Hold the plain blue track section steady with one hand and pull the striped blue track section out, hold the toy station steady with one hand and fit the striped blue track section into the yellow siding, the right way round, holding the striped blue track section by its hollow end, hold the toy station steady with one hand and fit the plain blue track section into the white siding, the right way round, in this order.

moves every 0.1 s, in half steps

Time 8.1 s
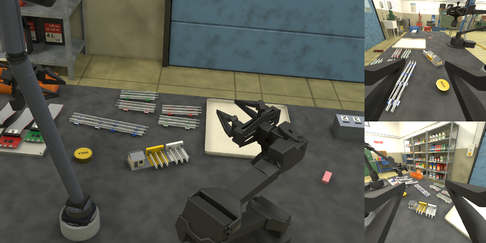C535 R535656486427508568567490573066 L421680538598521493492502400066

R501492502503500501484 L501490502501500497484
R503498507495498502500 L503498512502502504500
R507508516485496505500 L505512526499504513500
R512520532468492506500 L511528543499510527500
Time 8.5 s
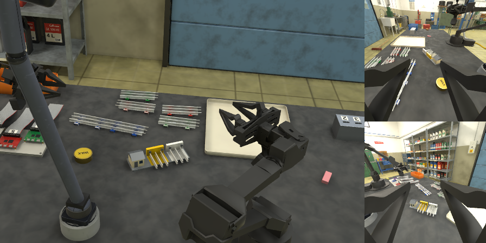C535 R535657486426509567567494574050 L421681538597523491490501400050

R513532544452486506500 L513542560498514540500
R513544560440480503500 L516552570500518550500
R508558573434474499500 L518562575506520558500
R502566587432470491500 L518566575511520563500
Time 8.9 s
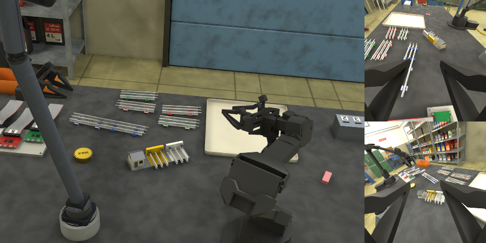C535 R538666496419529550557524578050 L423692549584551481482493402050

R493574597435466481500 L520568574517518567500
R481578605443464471500 L518570571521514567500
R470582610455462463500 L518570571528512567500
R458580611469464459500 L515566568530508561500
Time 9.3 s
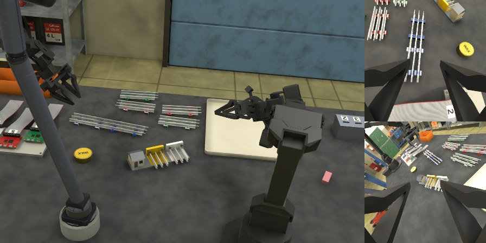C535 R535679511418553520546543577050 L426705559557580481478492403050

R447574611479464457500 L512562560530506557500
R438570611489468457500 L509548551527504545500
R429566606497468460500 L508530538522502530500
R420562601504470461500 L507512525516502517500
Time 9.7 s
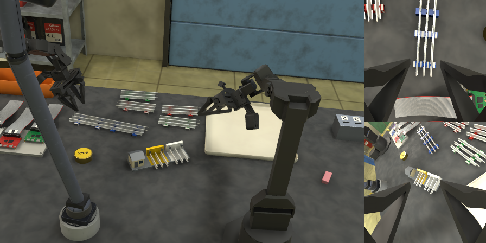C535 R525692528431572500541540582050 L426715565535593490477498403050

R412558598510472463500
R406552593513474466500 L508492512
R396548586518476468500
R390544578522478471500
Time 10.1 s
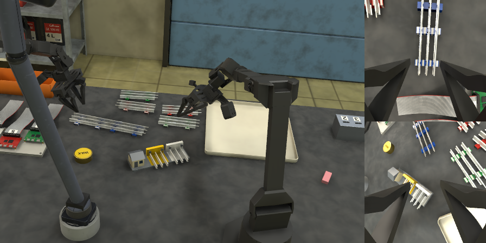C535 R512701540445583494537531588050 L426716566532594491477499403050

R384542569524478474500
R377538564527480477500
R373536559529482481500
R374530552528484485500
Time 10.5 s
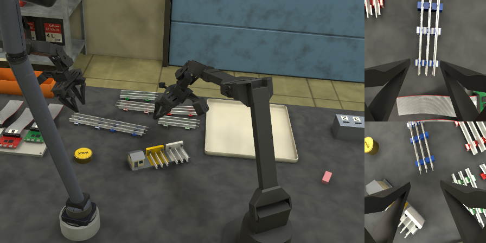C535 R491711550459591499529514595050 L426716566532594491477499403050

R382524544528484490500
R404514534525488491500
R431504527520492496500
R456494520
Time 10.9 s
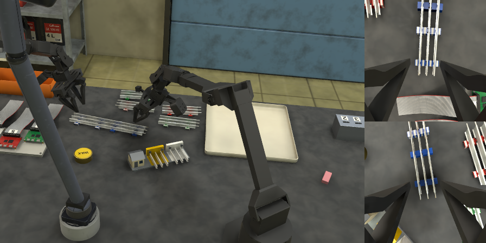C535 R477717554464593506522502597050 L426716566532594492477499403050

hold
hold
hold
hold
R497502503504498500500 L502504499502500499500
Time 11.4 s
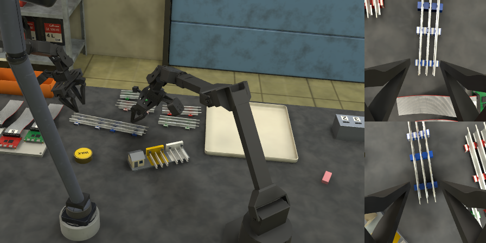C535 R475717555465593507522501598050 L426716566532594492477499403050

R502522499505494496500 L497520493502502499500
R502540495506490493500 L494538487
R499546494507486490500 L494546487
R496540495509486491500 L499542492
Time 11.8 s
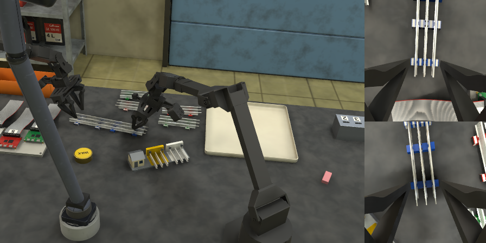C535 R476724554468595507517498599050 L424722565531595491476499403050

R495530498508488492500 L500534496
R496520500506492495500 L504522498504500498500
R497508503 L504512500
R497502503 L506504499
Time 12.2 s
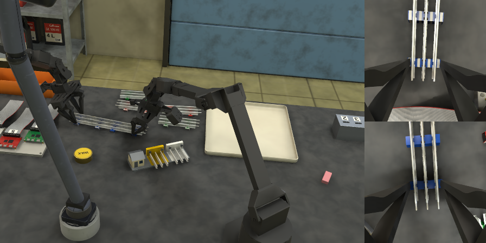C535 R476728554471595508513496599050 L424726565531595492476500403050

hold
hold
R504506498499498498460 L503498503502502499460
R506514495497498497460 L501498506500502500460
R512528488493498494460 L501498506500502500460
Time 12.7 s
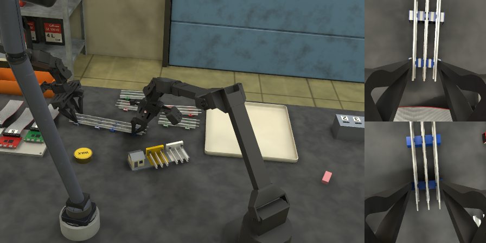C535 R476728554471595508513496599045 L424726565532595493477500403040

R517542484492498492460 L502496505500502500490
R517544484491498491500 L501496506502502499490
R517546484 L501496506502502499490
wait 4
R523554483489500490500 L483488516502498499500
R531564482488500488500 L466482526504494498500
R543566488488502488500 L447482539504490500500
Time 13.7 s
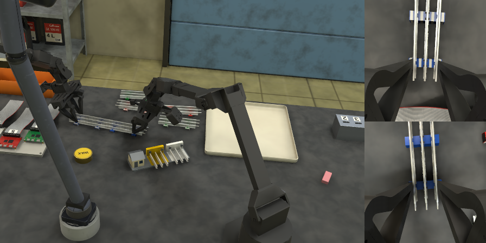C535 R476728554470595508513496599037 L424726565531595492476499403037

R555568495487504486500 L431482551504486500500
R565570499485508487500 L420484562505486502500
R573572502485510485500 L414486567506484504500
R579572504 L416486568
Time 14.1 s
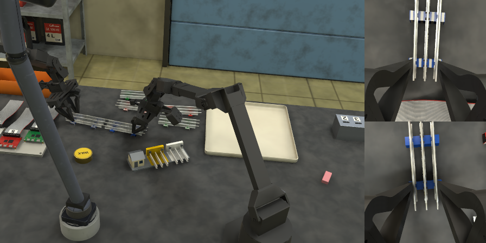C535 R476728554470595508513496599037 L419726568531595493478500402037

L444486542
R558566494486506484500 L497482493503504497500
R537562484487500486500 L525476463502516495500
R528562479 L535476456503518492500
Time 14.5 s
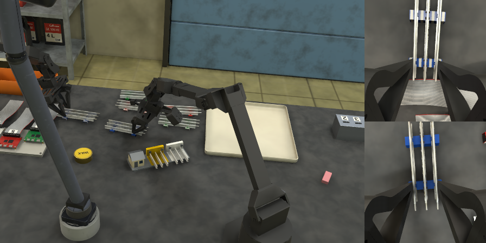C535 R476728554470595508513496599037 L412726572531595494482500402037

R525560478488498488500 L540474458
L530474474504508494500
R524560476
hold
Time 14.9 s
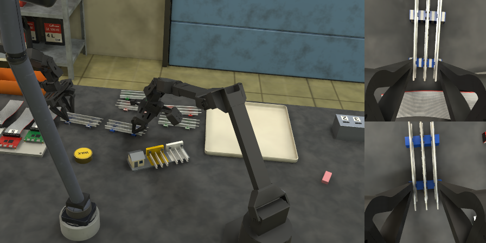C535 R476728554470595508513496599037 L417726566531595491476499403037

hold
R513522490496498495529
R505484502503498501500
R500454504506496504500
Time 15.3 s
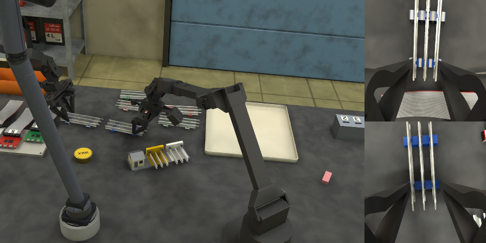C535 R477728554470595508514497599051 L417726566531595491476499403037

R495432502508490503500
R496434495504470500500
R499442492503448497500
R500444491504430494500
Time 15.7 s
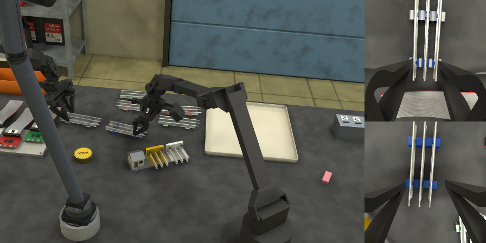C535 R477725552471596503499497600066 L417726566531595491476499403037

R506454489502424490500
R510464487503422488500
R511464484504420489500
R510466483507420490500
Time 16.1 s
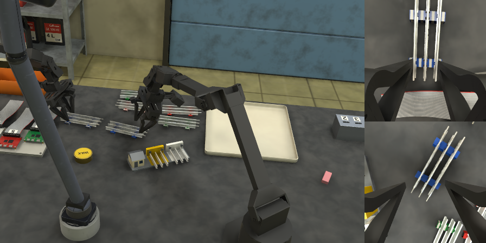C535 R479721550479597492456498590066 L417726566531595491476499403037

R509466481507418490500
R509462481509418491500
R513456479512418492500
R512456482515420495500
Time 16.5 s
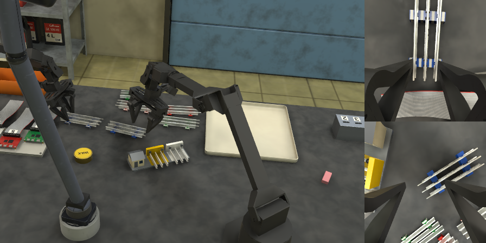C535 R482719546490599486419500559066 L417726566531595491476499403037

R511454484518420496500
R511450484520420500500
R511452484520420500500
R509454485521420502500
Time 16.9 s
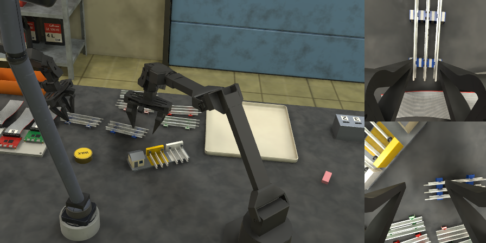C535 R484718542499599490401500515066 L417726566531595491476499403037

R509456485521420502500
R508458483520418504500
R508460483520418506500
R509462485518420507500
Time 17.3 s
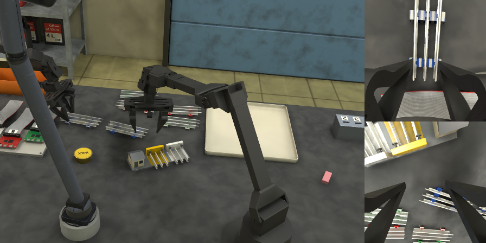C535 R487717539502600496405501468066 L417726566531595491476499403037

R507462486519420509500
R509462485517420510500
R509462485516420512500
R509464485517422514500
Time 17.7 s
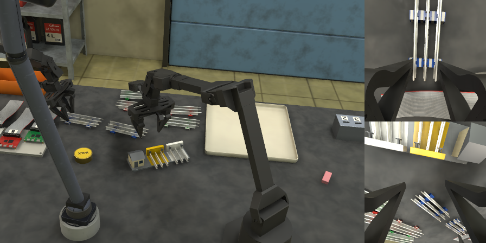C535 R489716536499600502431501428066 L417726566531595491476499403037

R508466483515422515500
R508466483514422516500
R510466483512422517500
R509466481510422517500
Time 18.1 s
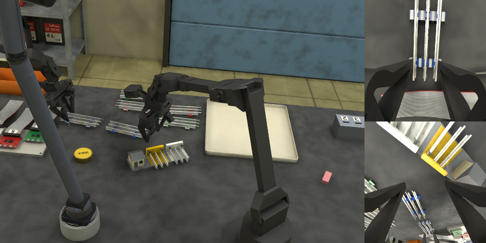C535 R491716532491600504471502404066 L417726566531595491476499403037

R509466481510422517500
R510468478506422517500
R514468476503424516500
R514470476503430516500
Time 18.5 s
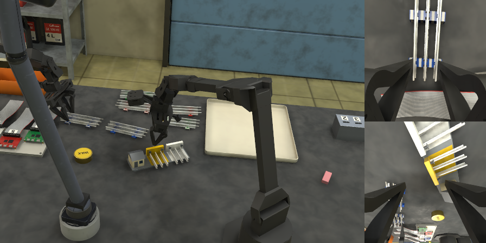C535 R493715528483599499518502402066 L417726566531595491476499403037

R514470478502438514500
R510470483501454513500
R505472487502470510500
R499472494503484507500
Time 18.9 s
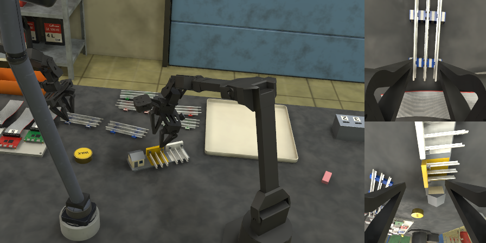C535 R495715524479597492547502412066 L417726566531595491476499403037

R499474498
hold
hold
R491496509500500504460 L503476503505500496500
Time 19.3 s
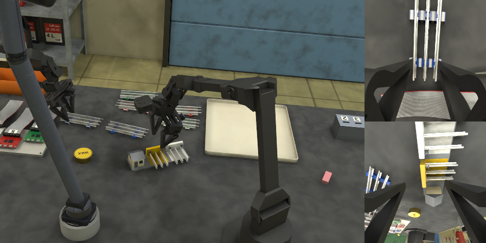C535 R495715524479597491550503414066 L417726566531595491476499403037

R487518515498498505460 L500478500
R485536515495498504460
R487542515495498504460
R490530511495500504460
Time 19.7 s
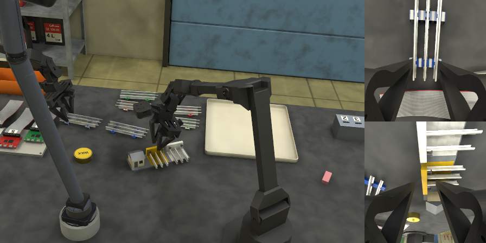C535 R494721524479597486552499414031 L416726565531595491475499403037

R491518510498500505465 L502478505
R493506510
hold
R495494509
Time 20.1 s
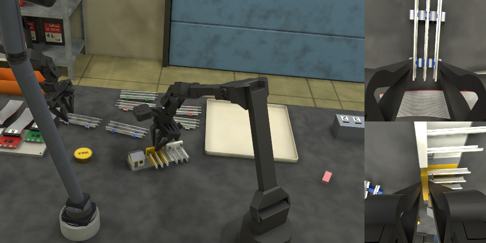C535 R494724524478596485551498414008 L416726565531595491475499403037

R498496505501502502500
R501486506503510503500
R506476508506520504500
R514472511506536504500
R522472514507548501500
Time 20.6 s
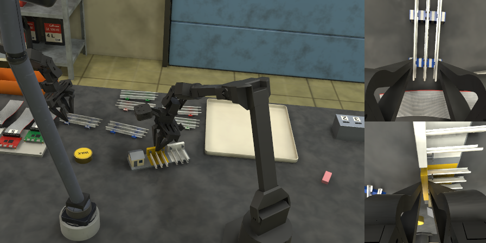C535 R495724524477596487541498409008 L416726565531595491475499403037

R526472519510556502500
R528472518510560502500
R528472518511562504500
R527472516511564504500
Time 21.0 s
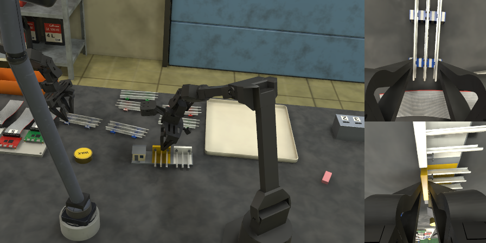C535 R499724526475597497508499400008 L416726565531595491475499403037

R525472513512562503500
R522472510512562503500
R520472506512560503500
R518472505511560504500
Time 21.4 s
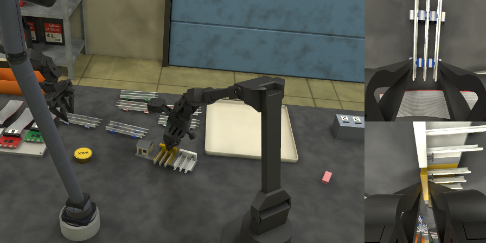C535 R504724526477597509472502404008 L416726565531595491475499403037

R517472503511560504500
R517472503511560504500 L503474507
R516474502512558501500 L510454507505500496500
R515474500512558501500 L518430507506500495500
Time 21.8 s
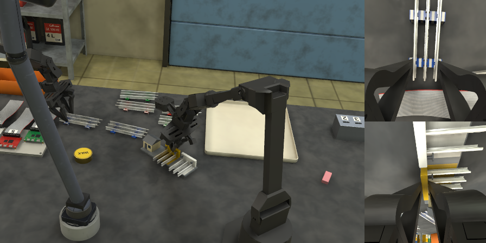C535 R508723525483597518439504421008 L416726565531595491476498403037

R514476498512558501500 L539408494
R516476497512558501500 L566400475
R516478497510558502500 L590426451508502494500
R517478494509558500500 L608456432507502497500
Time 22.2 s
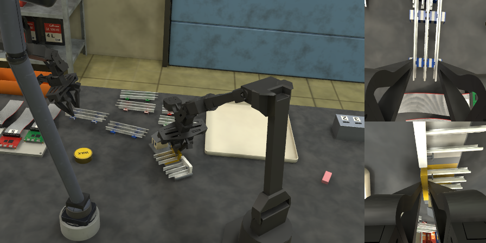C535 R511723524491596525415506447008 L424717560531595492477499403037

R516480493509560500500 L613472423
R516482491508560499500 L614478421
R514488492507560497500 L612484422505500496500
R510494493505558498500 L612486422
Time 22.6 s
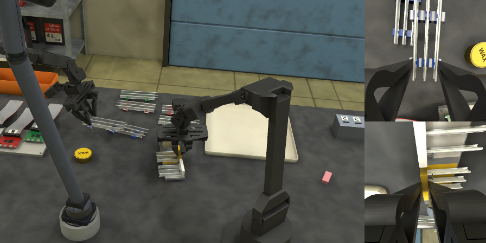C535 R513723522502596529402508481008 L441716546530595493477500403037

R509496496505552498500 L614488421505500496500
R507498497504544498500 L614494421
R504496500504534498500 L602506430
R504498500502524499500 L585520445506502495500
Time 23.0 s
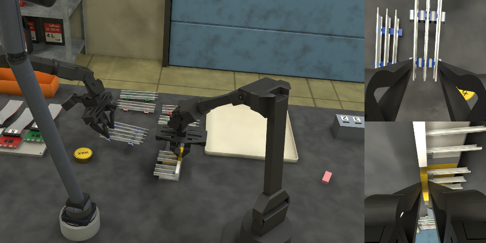C535 R514723521510595529401509504008 L457718533530595493477500403037

R505506498499514498500 L553530466505500496500
R508514492497508497500 L525530482503500497500
R508516492 L509518496501500497500
hold
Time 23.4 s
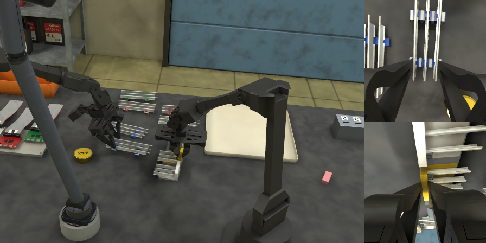C535 R514723521511595529401509506008 L461724529530595494477501403037

hold
hold
hold
L504482498502496495500
L506474493502492495500
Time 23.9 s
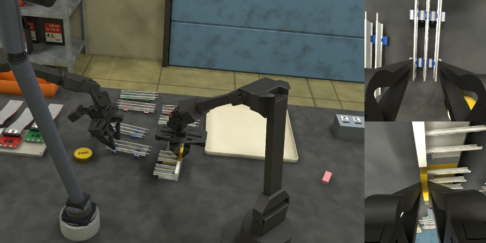C535 R514723521511595529401509506008 L461724529530595494477501403037

L507476486502488495500
L509478481503488497500
L506492480503492497500
L505502487502496499500
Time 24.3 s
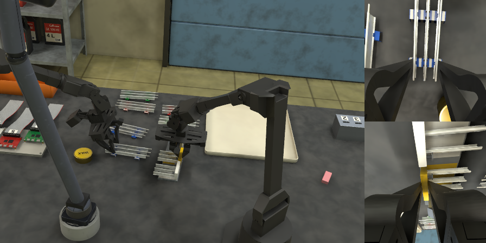C535 R514723521511595529401509506008 L460726527529596496485500401037

L512498492
L522494495
L524492494501500497500
hold
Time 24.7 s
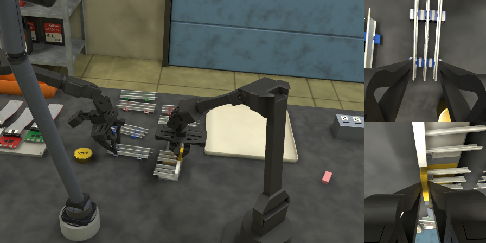C535 R514723521511595529401509506008 L462726527529596496486501401037

hold
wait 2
L519490494502502499500
L525490491502504499500
L531490491
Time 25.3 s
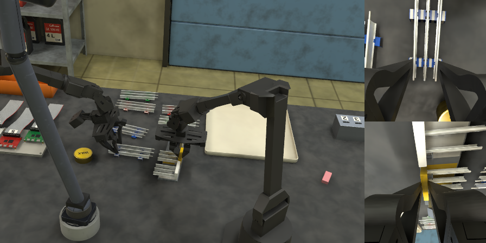C535 R514723521511595529401509506008 L463726526528596497486501401037

L529490491
L524488494
hold
hold
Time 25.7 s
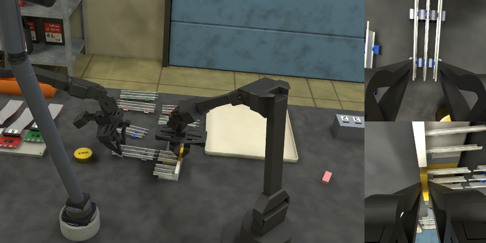C535 R514723521511595529401509506008 L466726526528596496485501401037

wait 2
L509490500
L510490502502500499500
L515490500
L521490497
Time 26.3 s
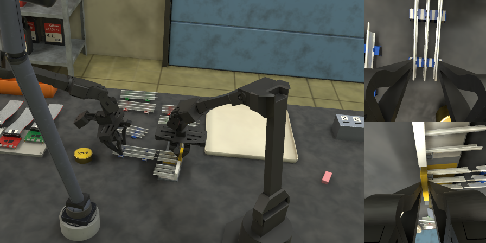C535 R514723521511595529401509506008 L467726526527596497485501401037

R509516490495506498500 L520490496
hold
L514490496
hold
hold
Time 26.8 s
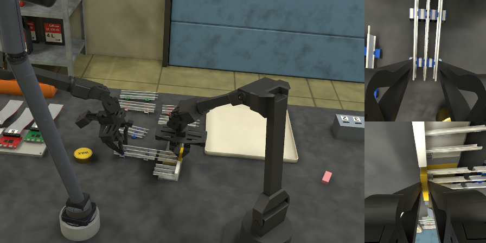C535 R514723521511595529401509507008 L467726526527596497484501401037

R488510483494498501500 L521486479502504495500
R468504477495492504500 L531484462501506493500
R452502471496488506500 L542484446500510491500
R434498466497484508500 L550484431500512489500
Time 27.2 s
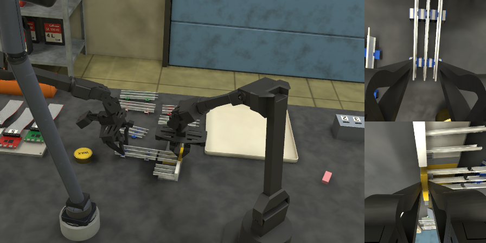C535 R514723521511595528401509506008 L468726525527596497485501401037

R424494462500482509500 L555482421500516489500
R416492459500480511500 L558482413
R414492460 L557482411
L554482410500516489500
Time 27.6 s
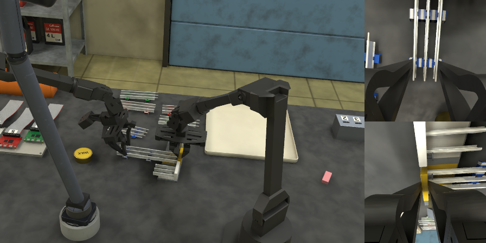C535 R514723521510595528401509505008 L470726525527596497485501401037

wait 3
R435494468500486509500 L534488439500512491500
R458496475496490506500 L520494462500506496500
R481500487495496504500 L507500486501502497500
R499502494495500502500 L494502507502498499500
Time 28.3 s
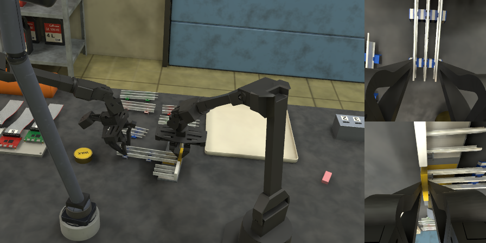C535 R514723520510596527401509505008 L470726525527596497484501401037

R505502498496502502500 L492504512500496500500
hold
hold
R501494502499502503532 L500490509501498497517
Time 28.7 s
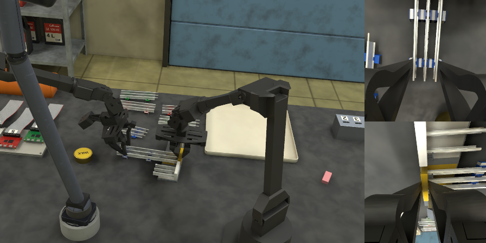C535 R514723520509596527400508505008 L470726525527596497484501401037

R497482503500500504500 L507474506502498495500
R493458503502500505500 L508448508503500492500
R488434497505498506500 L508422508505502491500
R487426466507500506500 L502404525504504489500
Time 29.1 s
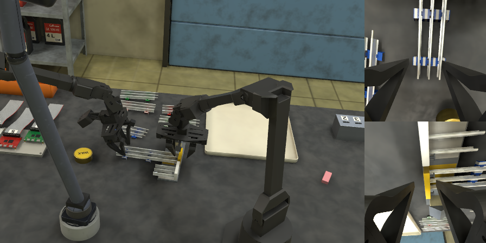C535 R515720519509596525400508505040 L469725526527596497485501401054

R490442432 L497392552504506485500
R492476409506498504500 L483402584503506483500
R494506413 L472420609502504484500
R497528440504498500500 L466446620498504486500
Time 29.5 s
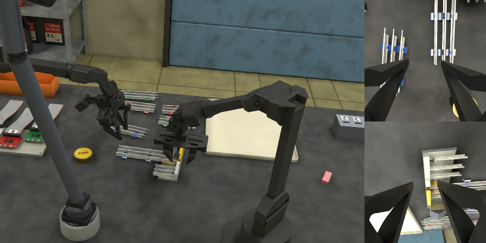C535 R514718506508596526400507505040 L465717537530595496480502402054

R500536470502498499500 L463468617497504488500
R500528489 L465476608498504490500
L469482593499502492500
L479484571499502494500
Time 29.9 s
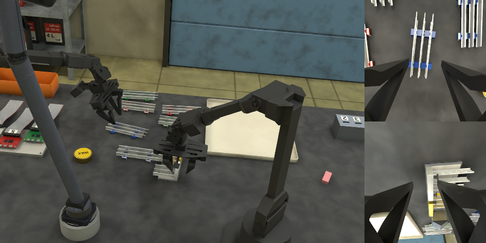C535 R514722503509596527400508505040 L458716554533594493478501403054

L489482549
L500482529
hold
hold
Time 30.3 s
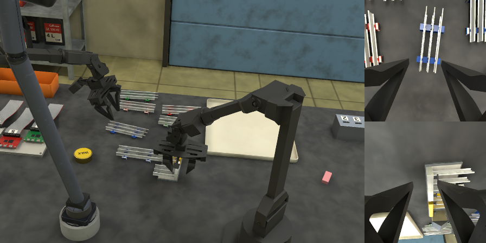C535 R514723503509596527400508505040 L456716558533594493477500403054

hold
R485496507505496502460 L505498498500502496496
R477494512508494503500 L505514491500504496500
R475494513 L505530487501506497500
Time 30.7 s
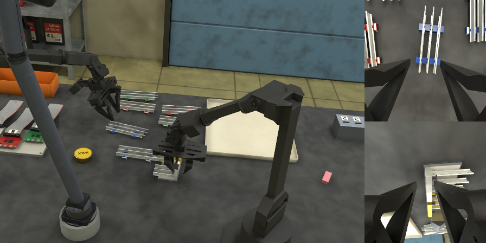C535 R513723504509596528400508503024 L457717558534594492476500403050

R479492512 L506540484501508497500
R488494508503498503500 L508536488501508497500
R493498503501500502500 L508530492
R496504500500500500500 L505520498500504496500
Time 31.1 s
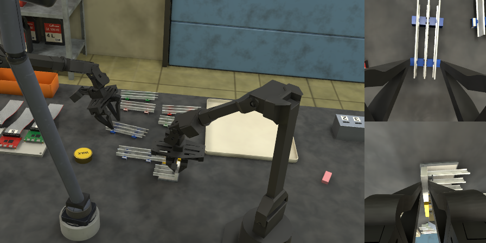C535 R512723504508595529400508503008 L457724556533594491472500404050

R498506496 L506510499
R498508496497500499500 L505502502
L505496502501500497500
L503494503
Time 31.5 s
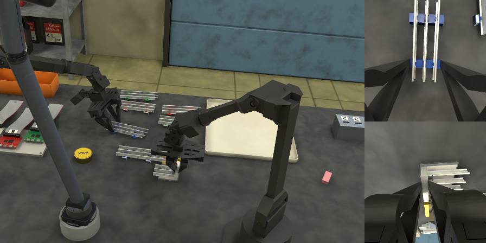C535 R512723504509595529400508503008 L457726556534594490471500404050

hold
hold
L503486503501500497460
L505480502502500495460
L505478502502500495460
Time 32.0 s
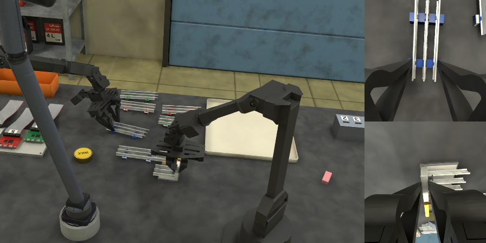C535 R512723504509595529400508503008 L457726556534594490471500404038

L506476504502500495460
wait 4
L510444502504500494500
L511418495505500491500
L511400471
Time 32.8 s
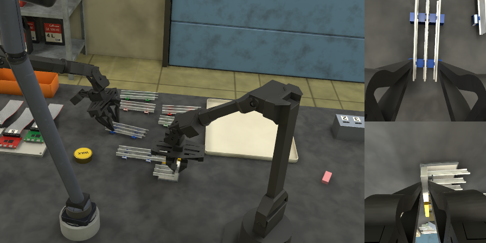C535 R512723504509595529400508503008 L457726555533594489471499404037

L511392442507500490500
L510410406
L512434379
L514450369506502493500
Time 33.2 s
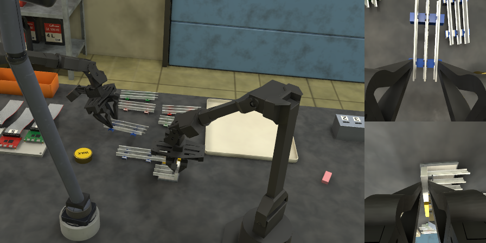C535 R512723504508595529400508503008 L457716544534593490472500404037

L514460369
L511466372505500491500
L510474375
L507500387502500495500
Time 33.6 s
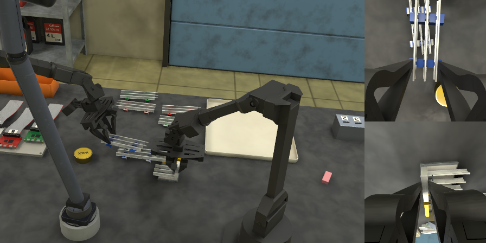C535 R512723504508595529400508503008 L458715525534594490473500404037

L504524406501500497500
L504530439
L504522470
L503514492
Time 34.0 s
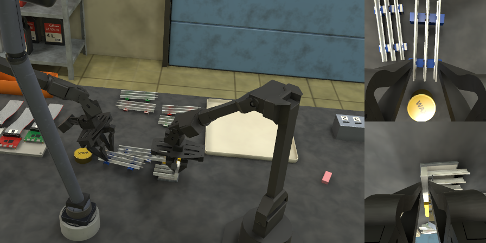C535 R512723504508595529400508503008 L458721510534594490472500404037

L502506499501500497500
L504498500
hold
hold
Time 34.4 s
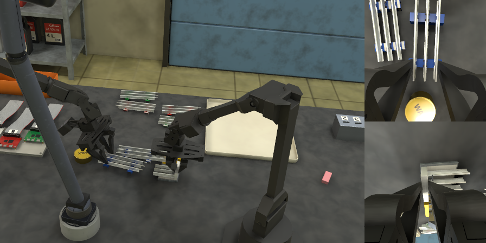C535 R512723504508595529400508503008 L458723509534594491472500404037

hold
L505502498502488499500
L506512493503478501500
L505518491504476500500
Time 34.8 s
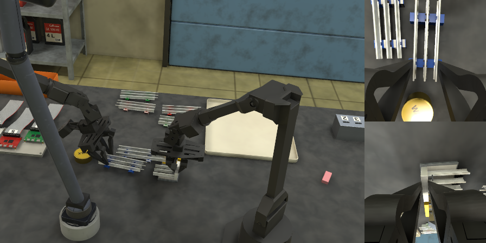C535 R512723504508595529400508503008 L458724509533594494481500402037

L507518490504486500500
L515506495504494498500
L525494498503498497500
L526490499
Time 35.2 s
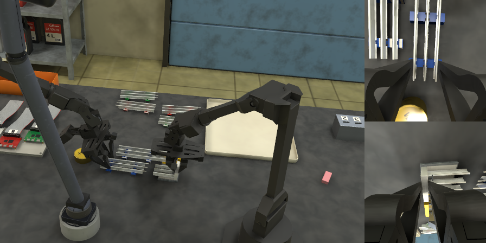C535 R512723504508595529400508503008 L460726508534594497486502401037

hold
hold
L510490498
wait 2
L514488498
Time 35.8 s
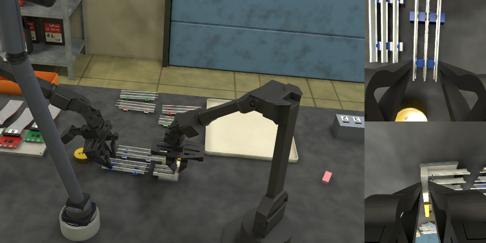C535 R512723504508595529400508503008 L461726508534594497485502401037

L519488498
R500508496 L523488497
L523488497
L519486498501500497500
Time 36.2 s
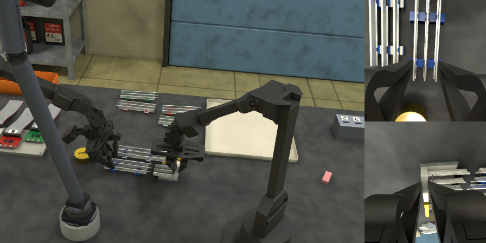C535 R512723504508595529400508503008 L462726508533594497485502401037

hold
hold
hold
hold
L514490498499500498500
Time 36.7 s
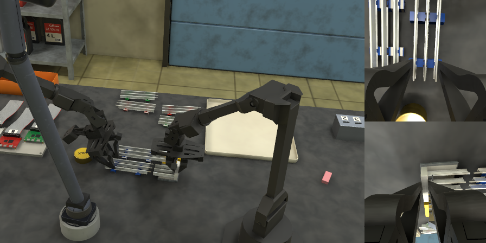C535 R512723504508595529400508503008 L463726508533594497485502401037

L518494496500500500500
L522494495
L521494493
L517492494
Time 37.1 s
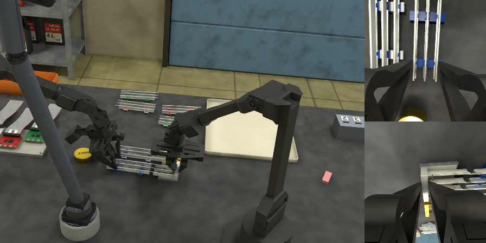C535 R512723504508595529400508503008 L464726508532595497486501401037

hold
hold
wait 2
L502478499502502490500
L488466503501502488500
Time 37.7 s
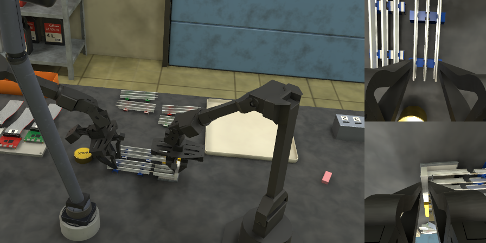C535 R512723504509595529400508503008 L464726508531595497486501401037

L482462504501500487500
L483464506502500490500
L498474505502498495500
L512484501503500501500
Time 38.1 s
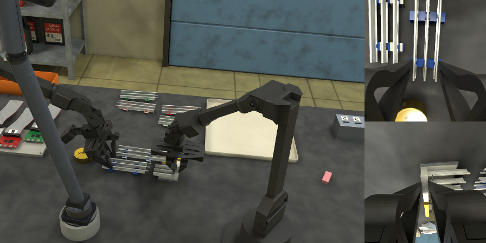C535 R512723504509595529400508503008 L461726508533594497485502401037

L519488498502500504500
L524490496502502504500
hold
L516488497502502499500
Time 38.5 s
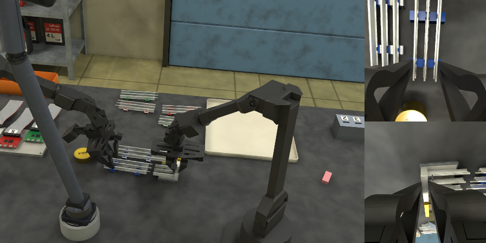C535 R512723504509595529400508503008 L462726508530595497486502401037

hold
hold
hold
L514488496502500499500
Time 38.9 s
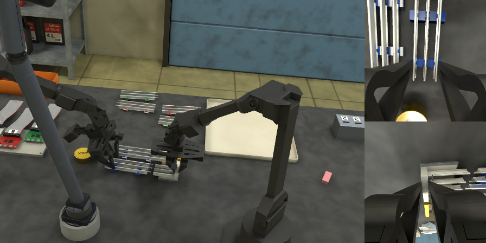C535 R512723504509595529400508503008 L463726508529596497485502401037

L518488496
L522488495
L524488494
hold
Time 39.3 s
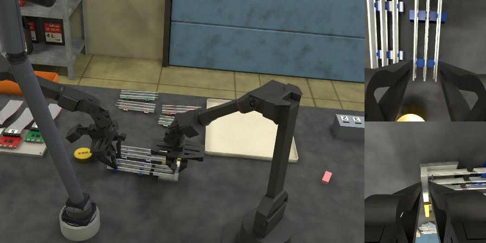C535 R512723504509595529400508503008 L465726508528596498486502401037

hold
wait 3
R486502489496496502500 L522482486499504494500
R475498483496494506500 L529478476500504491500
R462494478497490508500 L537478466502506490500
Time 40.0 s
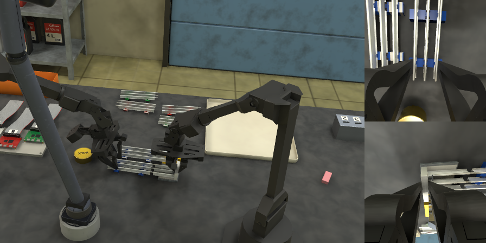C535 R512723504508596528400508502008 L465726508528596498486502401037

R449490474500488509500 L544476456501508488500
R442488473500486511500 L546476451
R438486473 L548476446501510487500
R435486472501484513500 L547476444
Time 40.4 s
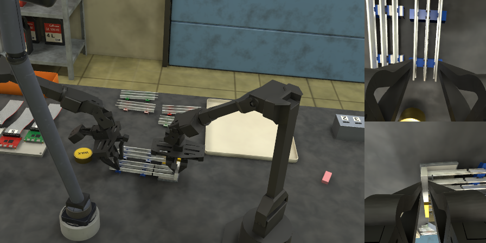C535 R512723504508596527400508502008 L467726508528596498486502401037

hold
R437484476503484512500
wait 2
R452490480500488509500 L529482463500508489500
R469492485497492508500 L516488477501506493500
R485496491495496504500 L508492494500502496500
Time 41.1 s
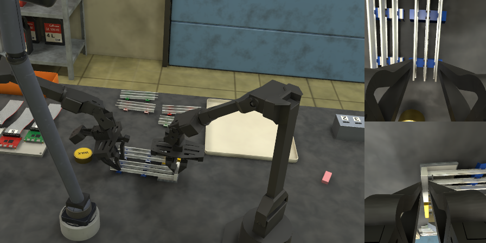C535 R512723503508596526400508502008 L467726507528596498486503401037

R501498497496500502500 L501494508501500497500
R504498498498502501500 L499496512501498497500
hold
R505498498
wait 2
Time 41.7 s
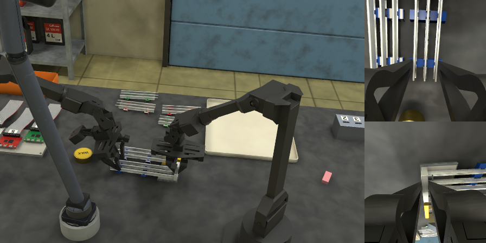C535 R512723503507596525400507502008 L467726507528596498486503401037

R500492500499500503500 L504482509500498496519
R496486502 L511468506501500493500
R495486502500500504500 L512442503502500490500
L511418495
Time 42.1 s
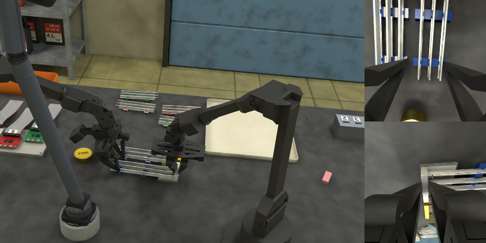C535 R512723503507597524400507502008 L467726508528596499487502401056

L496396491
R494484507502500504500 L478382490503500492500
R501484508502492505500 L462384488501500493500
R509482511502482505500 L451398489
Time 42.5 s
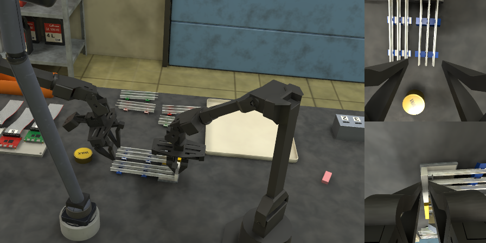C535 R512723503507597524400507500008 L463713507529596499487503401056

R522480519503468507500 L458416490
R527480525504456509500 L469432494
R531478534502450510500 L483450497
R530478542502446510500
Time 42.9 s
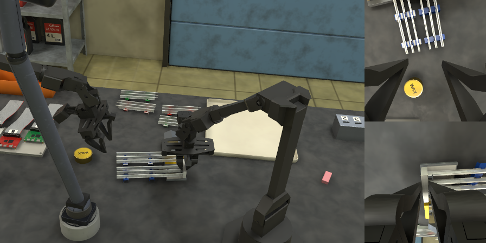C535 R517723506499597523404506472008 L458707506529596499487503401056

R526482548502444510500 L497468499
R519486553502444510500
R515488553502444510500
R508488553501444508500
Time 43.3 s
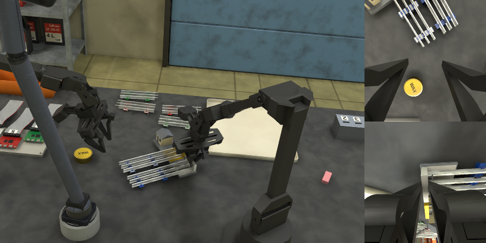C535 R522723512490598519420503440008 L457707506529596499487503401056

R504488553501444508500
R500488555500446509500
R496488554500444509500
R491488554500444509500
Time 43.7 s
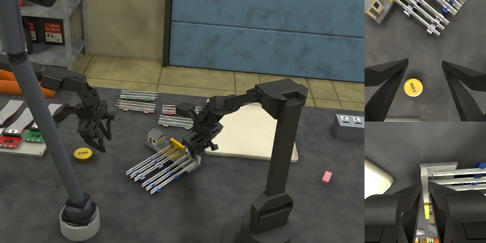C535 R523723519482598512446500416008 L457707506529596499487503401056

R485488550501444508500
R482488548501444508500
R478488545501442508500
R475486542501442506500
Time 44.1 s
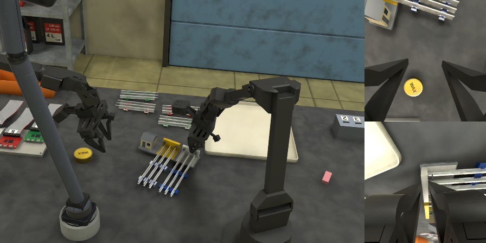C535 R521723525476597503479498402008 L457707506529596499487503401056

R471486539501442506500
R468486536499442507500
R464488532499440507500
R463488530501440506500
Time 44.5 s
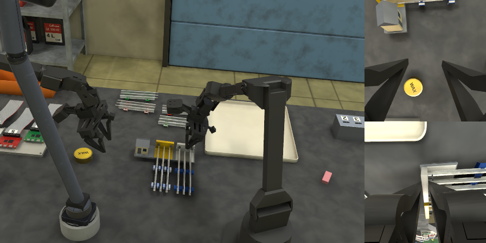C535 R517724529475597493515497401008 L457707506529596499487503401056

R460486524501440506500
R460486518501440506500
R461486511500444504500
R466486507502452504500
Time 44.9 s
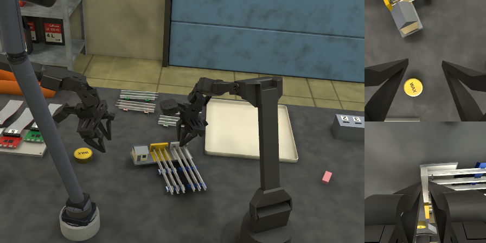C535 R512723531477596484547496412008 L457707506529596499487503401056

R474486505503466503500
R479486507503478503500
hold
hold
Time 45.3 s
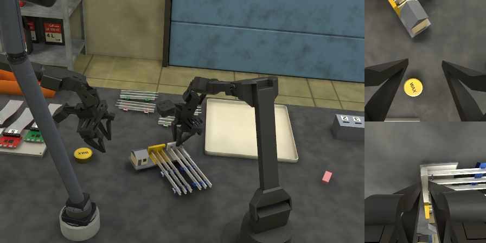C535 R510723531479596481557496418008 L457707506529596499487503401056

hold
R494484507503498503540
R497478508503500503540
R496456511506500504540
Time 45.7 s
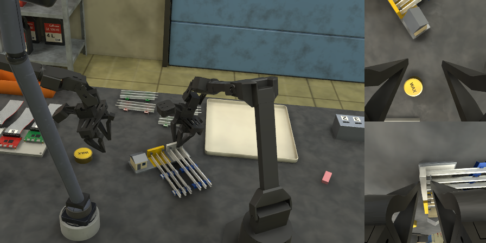C535 R510723531479596480558496418022 L457707506529596499487503401056

R495428513509500505539
R500398509
R506378499
R522388475508500503500
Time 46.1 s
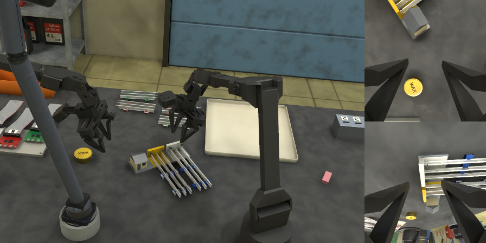C535 R510713530478596481558497418056 L457707506529596499487503401056

R531408458505500502500
R532432453
R527450462
hold
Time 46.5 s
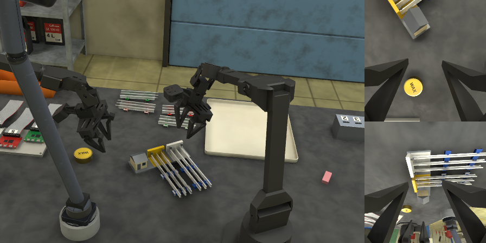C535 R515705523478596481558497418056 L457707506529596499487503401056

hold
hold
hold
hold
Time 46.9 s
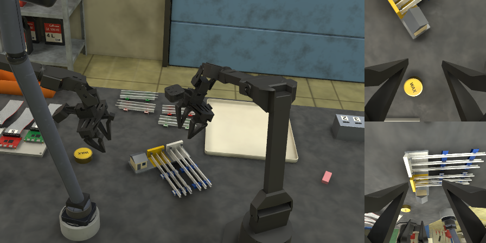C535 R515704522478596480558496418056 L457707506529596499487503401056

hold
hold
hold
hold
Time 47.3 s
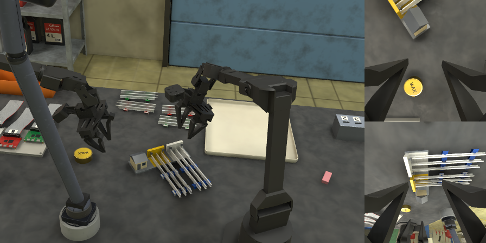C535 R515704522478596480558496418056 L457707506529596499487503401056

done
